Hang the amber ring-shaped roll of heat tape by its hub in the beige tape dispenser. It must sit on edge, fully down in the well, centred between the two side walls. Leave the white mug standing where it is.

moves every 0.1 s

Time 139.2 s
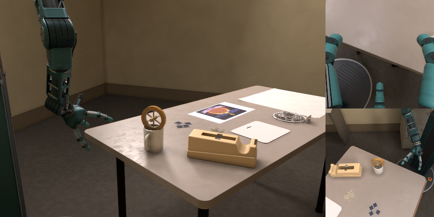C517 R430613540556570544561502421148t500416653i573542653m427542653e423512478

hold
R496500501501500499500t500506500i495497500m505497500
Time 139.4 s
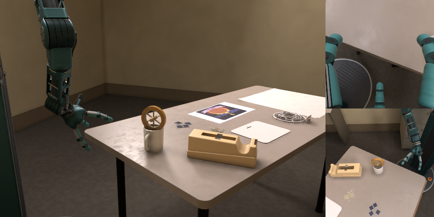C517 R430613540556570544561502421148t500416653i573542653m427542653e423512478

R490499502503499497500t500512500i490494500m510494500
R482498506503497495500i490494500m510494500
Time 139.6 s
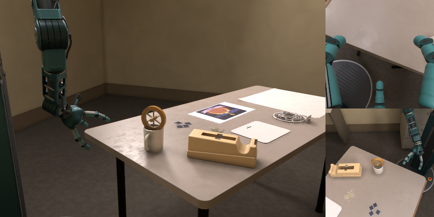C517 R428613540557567547562502421135t500424653i566538653m435538653e419513477

R475498512503495494500t500509500i491495500m509495500
R471498517502493493500t500506500i491495500m509495500
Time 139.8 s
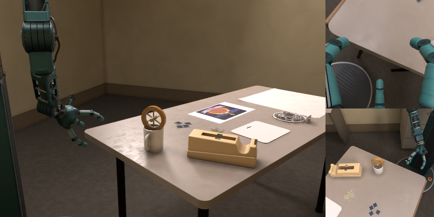C517 R422612543559563550565501424124t500429653i561535653m439535653e410515475

R474496525498493495500t500505500i491495500m509495500
R477493534493493498500t500505500i491495500m509495500
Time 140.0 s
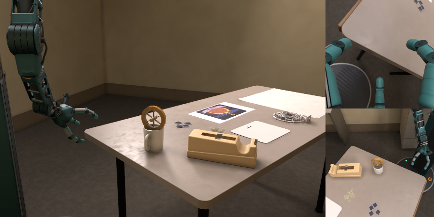C517 R417611549559562552568496427113t500433653i555532653m445532653e400516475

R483490539488493499500t500507500i491495500m509495500
R490488538484495500500t500508500i490495500m510495500
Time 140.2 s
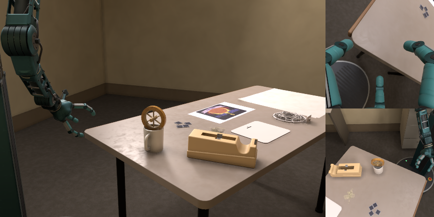C517 R414609557557566548571488431103t500437653i550529653m450529653e396517475

R494487535481496500500t500508500i490494500m510494500
R498487528480498499500t500508500i490494500m510494500
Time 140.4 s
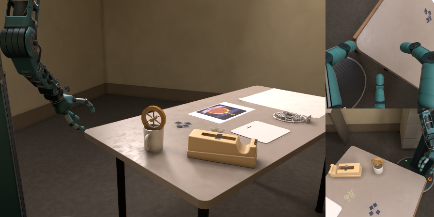C517 R413607563557572539573479435090t500442653i544525653m456525653e393518478

R504488521481499497500t500508500i490494500m510494500
R513490514481502495500t500508500i490494500m510494500
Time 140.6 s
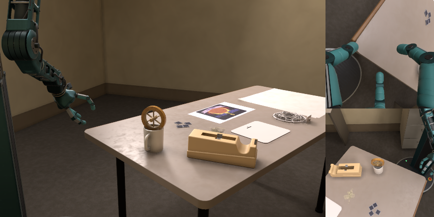C517 R414604567559575530572468438078t500447653i538522653m462522653e393520481

R522490509482504494500t500508500i489494500m511494500
R530490505483506493500t500511500i495497500m505497500
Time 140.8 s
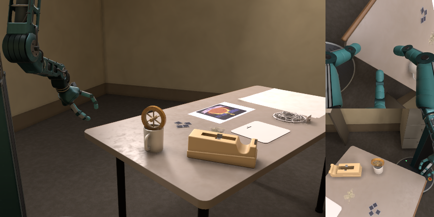C517 R420602568563575518568457441066t500452653i532519653m468519653e390523486

R536489500484509492500t500512500i495497500m505497500
R542488495485511491500t500512500
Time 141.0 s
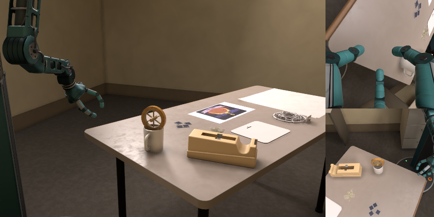C517 R425600568567573509563449442060t500457653i531518653m469518653e388525492

R547488490487512492500t500503499i494497498m506497498
R549487485489512493500t500511497i483490494m517490494
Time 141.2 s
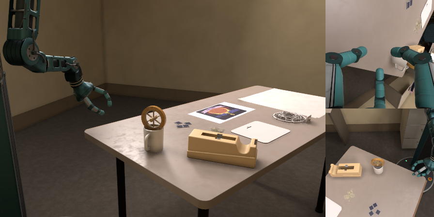C517 R438597565572569494553439442051t500463652i528516652m472516652e385527498

R549487479490512494500t500504500i499500500m501500500
R548486475492512495500t500510498i492495497m508495497
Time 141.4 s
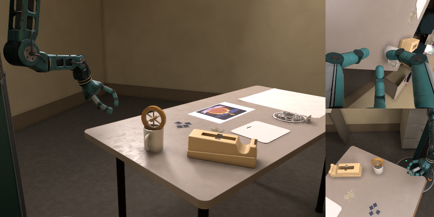C517 R448594561574565483546433442038t500468652i522512651m478512651e382528503

R546485471494511496500t500499502i509505503m491505503
R543483469497510497500t500498501
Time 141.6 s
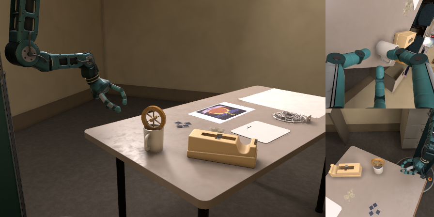C517 R458591554574563475540430441039t500470652i523513651m477513651e381529508

R541482466499508497500
R539479465502507497500
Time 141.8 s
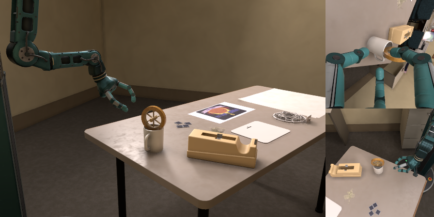C517 R466587547573562471536429439048t500467653i528516653m472516653e379530512

R535478465503505496500
R532477465503504495500
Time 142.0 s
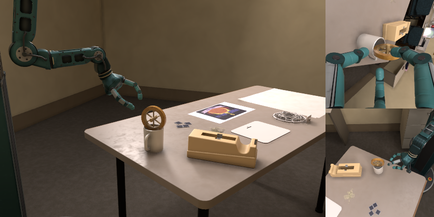C517 R473582540574561471532430436049t500467653i529516653m471517653e378530515

R526480470501503495500
R518485478500503496500
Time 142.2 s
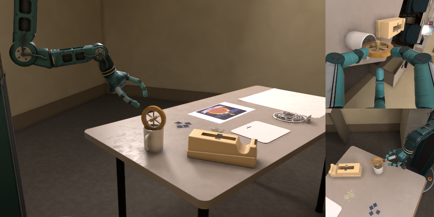C517 R478579535575559470529430435050t500467653i529517653m471517653e377530518

R511492487499502498500
R505497494
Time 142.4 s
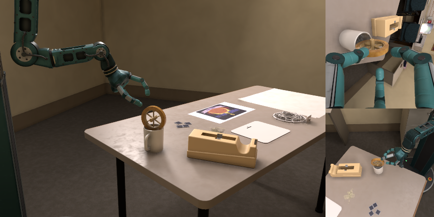C517 R481576532575558469527429434050t500467653i529517653m471517653e378530519

hold
hold
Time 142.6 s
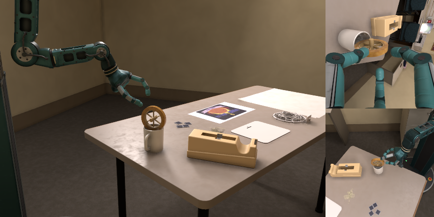C517 R481576532575558468527429435050t500467653i529517653m471517653e378530520

R503504499
R507509497
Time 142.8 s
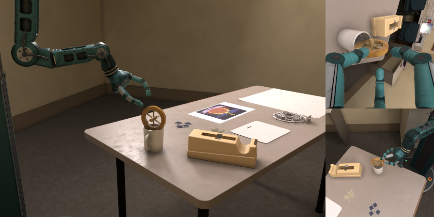C517 R481577532575558468527429435050t500467653i529517653m471517653e379530520

R510513495
R512515495
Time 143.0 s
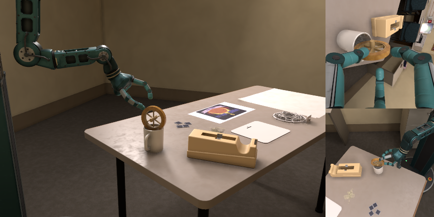C517 R484580530575558468527429435050t500467653i529517653m471517653e380531521

R511514495
R508510496
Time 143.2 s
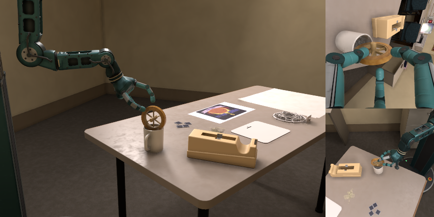C517 R486583529575557468527429435050t500467653i529517653m471517653e383531522

R504505498500500499500
hold
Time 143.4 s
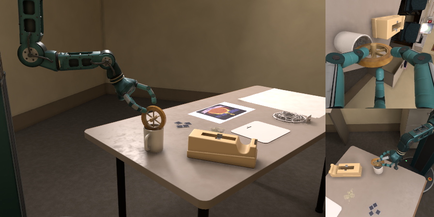C517 R487584529576557468526429435050t500467653i529517653m471517653e383531522

hold
Rt500503500i497498500m503498500
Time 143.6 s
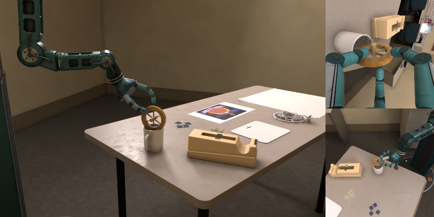C517 R487584529576557468526429435049t500467653i529517653m471517653e383531522

Rt500509500i492496500m508496500
Rt500513500i489494500m511494500
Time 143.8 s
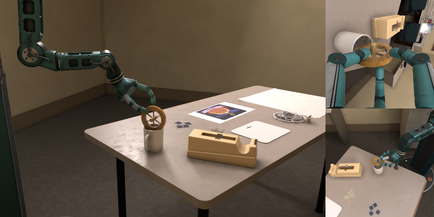C517 R487584529576557468526429435040t500472653i525514653m475514653e383531522

Rt500513500i489494500m511494500
Rt500513500i489494500m511494500
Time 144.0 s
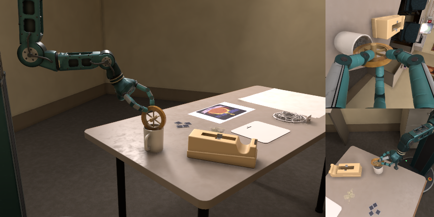C517 R487584529576557468526429435028t500479653i520511653m480511653e383531522

Rt500504499i494497498m506497498
Rt500513493i483490490m517490490
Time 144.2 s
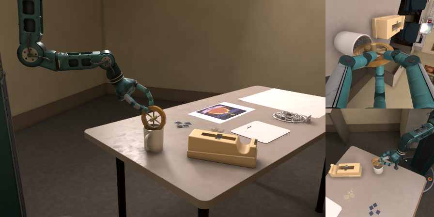C517 R487584529576557468526429435019t500484653i515509653m483510653e383531522

Rt500521486i473484479m529483478
Rt500526483i469482475m535480472
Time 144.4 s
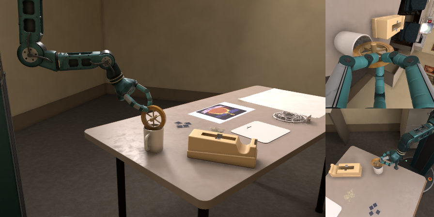C517 R487584529576557468526429435009t500491648i508505648m483510653e383531522

Rt500521487i474485480m537479470
Ri476486480m536479472
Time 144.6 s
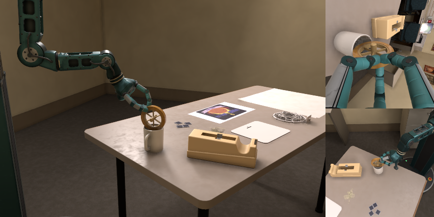C517 R487584529576557468526429435007t500494647i507504648m482510653e383531522

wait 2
R501495500
R503489500
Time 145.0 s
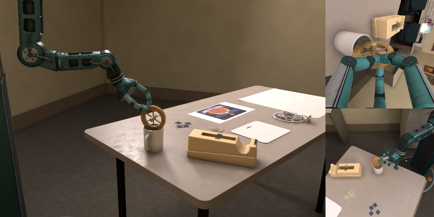C517 R487583529576557468526429435007t500494647i507504648m482510653e383531522

R510483497500501500500
R518479494
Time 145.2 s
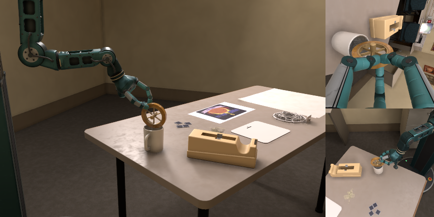C517 R488580529576557468526429435006t500494647i507504648m482510653e384531522

R530479491500501500500
R541482489500501500500
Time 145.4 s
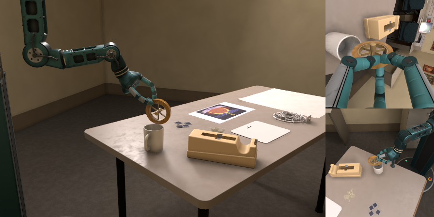C517 R494576527576557468525429434006t500494647i507504648m482510653e390532523

R547487486500502500500
R550491485
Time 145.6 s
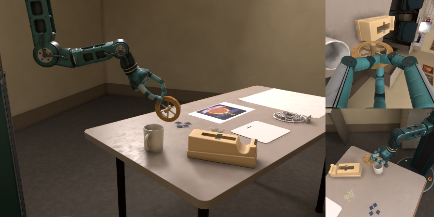C517 R504573524575557467525429434006t500494647i507504648m482510653e399532525

R551494485500501502500
R551495484500501504500
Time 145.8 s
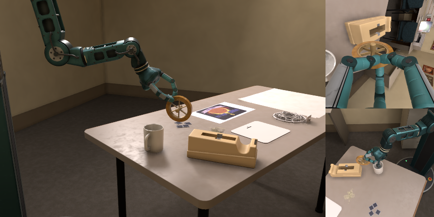C517 R514572521574558466525429434006t500494647i507504648m482510653e410530525

R551497484500500505500
R551499484500500507500
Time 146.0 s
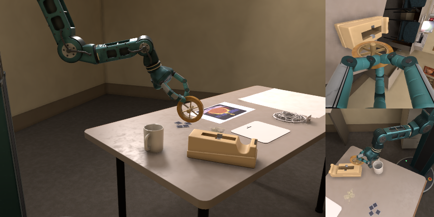C517 R525571518572560466527430434006t500494647i507504648m482510653e422527524

R550501485501499508500
R547501486501499508500
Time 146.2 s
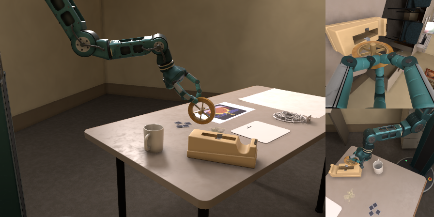C517 R536571515569564466531432434006t500494647i507504648m482510653e436520523

R540502488501499508500
R532502491501498508500
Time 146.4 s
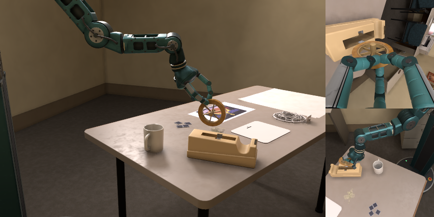C517 R545572512565568467535434434006t500494647i507504648m482510653e448512522

R521503494501499507500
R511502496501499505500
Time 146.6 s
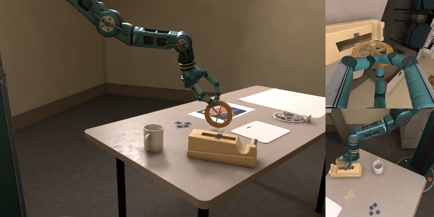C517 R550572511562571468539436434006t500494647i507504648m482510653e457503521

R503502499
hold
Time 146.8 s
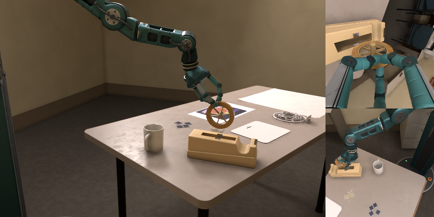C517 R551573510561573469541437434006t500494647i507504648m482510653e460499520

hold
hold
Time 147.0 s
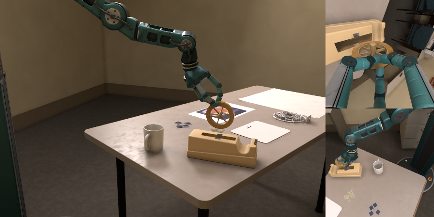C517 R551573510561573469541437434006t500494647i507504648m482510653e461499520

hold
R500504500e501503500
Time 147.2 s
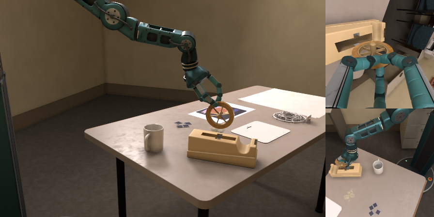C517 R551573510561573469541437434006t500494647i507504648m482510653e460499520

R500511500e501510500
R500519500e502515500
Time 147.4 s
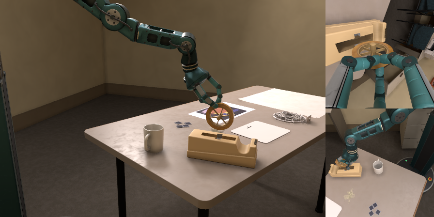C517 R551575510561573469541437434006t500494647i507504648m482510653e461500520

R500526500e505514500
R501524500e504516500
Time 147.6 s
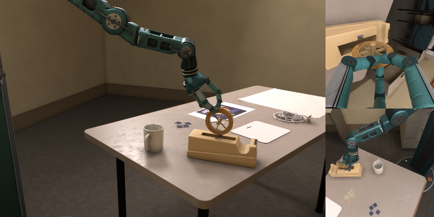C517 R551580510561573469541437434006t500494647i507504648m482510653e462503520

R500522500e502519500
R500519500e500521500
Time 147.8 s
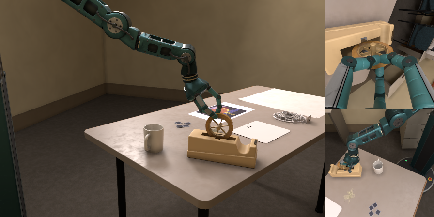C517 R551585510561573469541437434006t500494647i507504648m482510653e462507520

R500518500e500521500
R500519500e500521500
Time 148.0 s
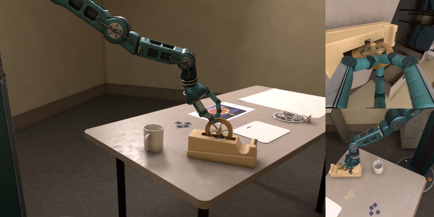C517 R551588510561573469541437434006t500494647i507504648m482510653e462511520

R500520500e500521500
R500518500e498523501
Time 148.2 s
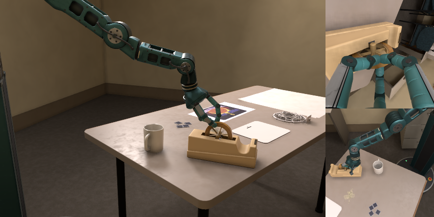C517 R551594510561573469541437434006t500494647i507504648m482510653e462516520

R500512501e496525501
Re497516501
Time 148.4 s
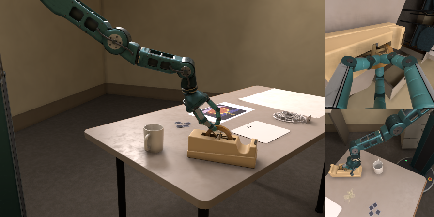C517 R551596510561573469541437434006t500494647i507504648m482510653e461521520

hold
hold
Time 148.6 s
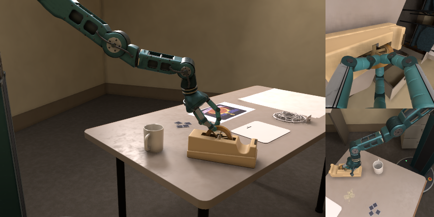C517 R551596511561573469541437434006t500494647i507504648m482510653e461522520

hold
hold
R500501499t500514491i478487482m535480474
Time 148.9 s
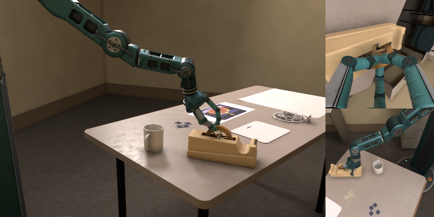C517 R551596511561573469541437434006t500494647i507504648m482510653e461522520

Rt500503497i490494492m523487485
Rt500487503i508504502m504498496
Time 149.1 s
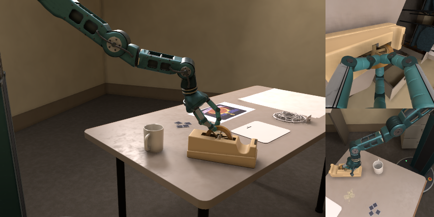C517 R551596510561573469541437434007t500494647i507504648m482510653e461522520

R500501500t500479506i517510505m494503500
Rt500478506i520511506m494504500
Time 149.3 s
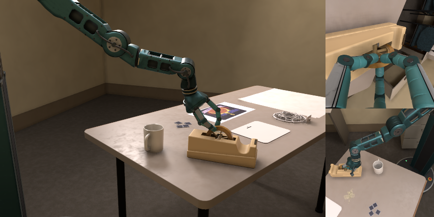C517 R551597510561573469541437434017t500484650i512507649m481511651e461522520

Rt500482504i518510505m493504501
Rt500495500i506504501m496502500
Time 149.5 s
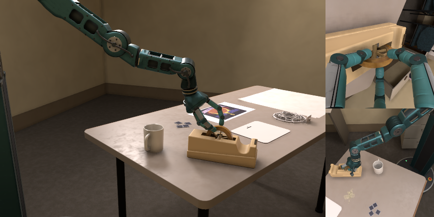C517 R551597510561573469541437434040t500471653i524514653m477514652e461522520

Rt500501499i500500499m499500500
R499498501
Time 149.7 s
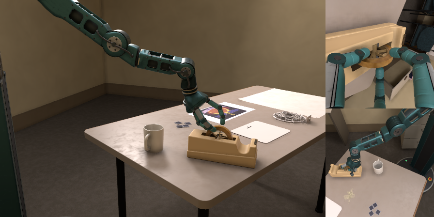C517 R551597510561573469541437434043t500470653i526515653m475514652e461522520

R498494501i498499500
R494487503t500495500i504503500m495503500
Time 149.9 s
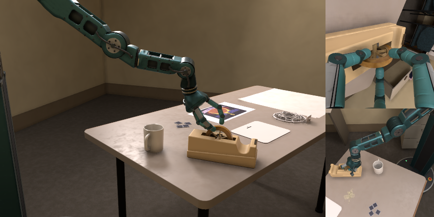C517 R551596511561573469541437434040t500472652i525514652m476514652e459523520

R489479506t500489500i510506500m490506500
R483472509t500486500i513507500m487507500
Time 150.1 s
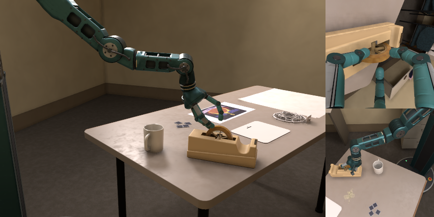C517 R549592512561573469541438434049t500467652i528516652m472516652e455528521

R476467512499500499500
R472467514498501498500
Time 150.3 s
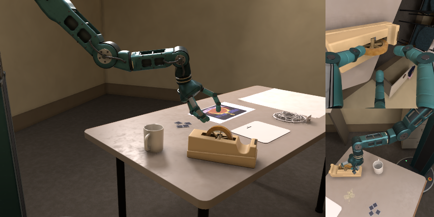C517 R544585514561573469541437434066t500458652i536521652m464521652e450534522

R473472515
R477479513499500499500
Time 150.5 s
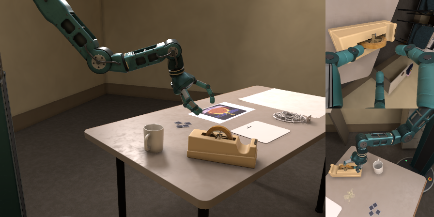C517 R538578517562571468540436434070t500457652i537522652m463522652e444538524

R484486508
R490492505
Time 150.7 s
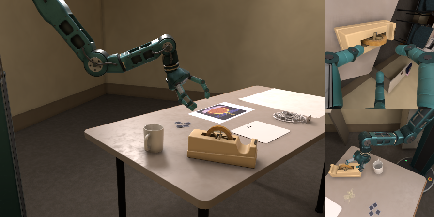C517 R534575519563571468540435435070t500457652i537522652m462522652e441540525

hold
hold
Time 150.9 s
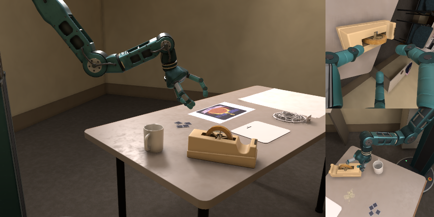C517 R533574520562571468540435435070t500457652i537522652m462522652e441541525

hold
hold
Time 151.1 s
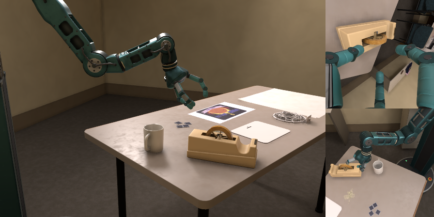C517 R533574520562571468540435435070t500457652i537522652m462522652e441541525

hold
hold
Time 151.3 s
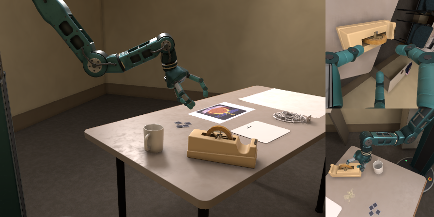C517 R533574520562571468540435435070t500457652i537522652m462522652e441541525

hold
hold
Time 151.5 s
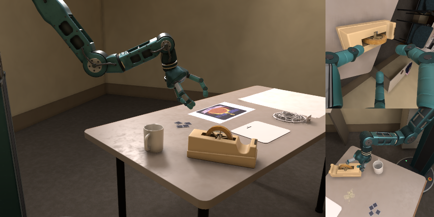C517 R533574520562571468540435435070t500457652i537522652m462522652e441541525

hold
hold
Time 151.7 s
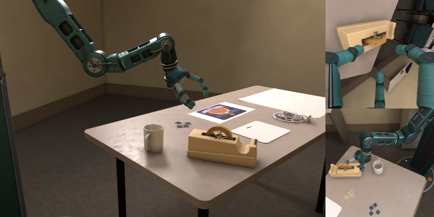C517 R533574520562571468540435435070t500457652i537522652m462522652e441541525

hold
hold
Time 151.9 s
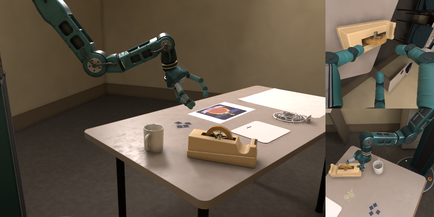C517 R533574520562571468540435435070t500457652i537522652m462522652e441541525

hold
hold
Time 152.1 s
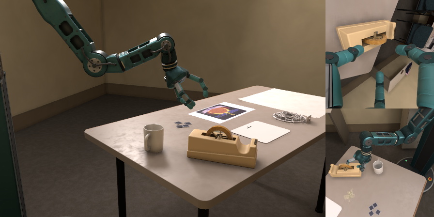C517 R533574520562571468540435435070t500457652i537522652m462522652e441541525

hold
hold
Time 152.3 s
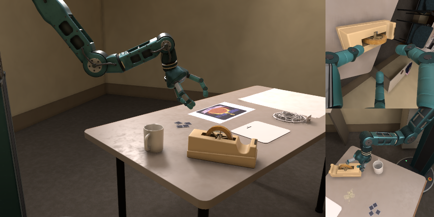C517 R533574520562571468540435435070t500457652i537522652m462522652e441541525

hold
hold
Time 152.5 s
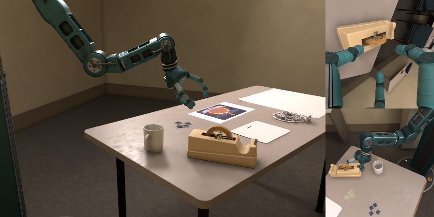C517 R533574520562571468540435435070t500457652i537522652m462522652e441541525

done
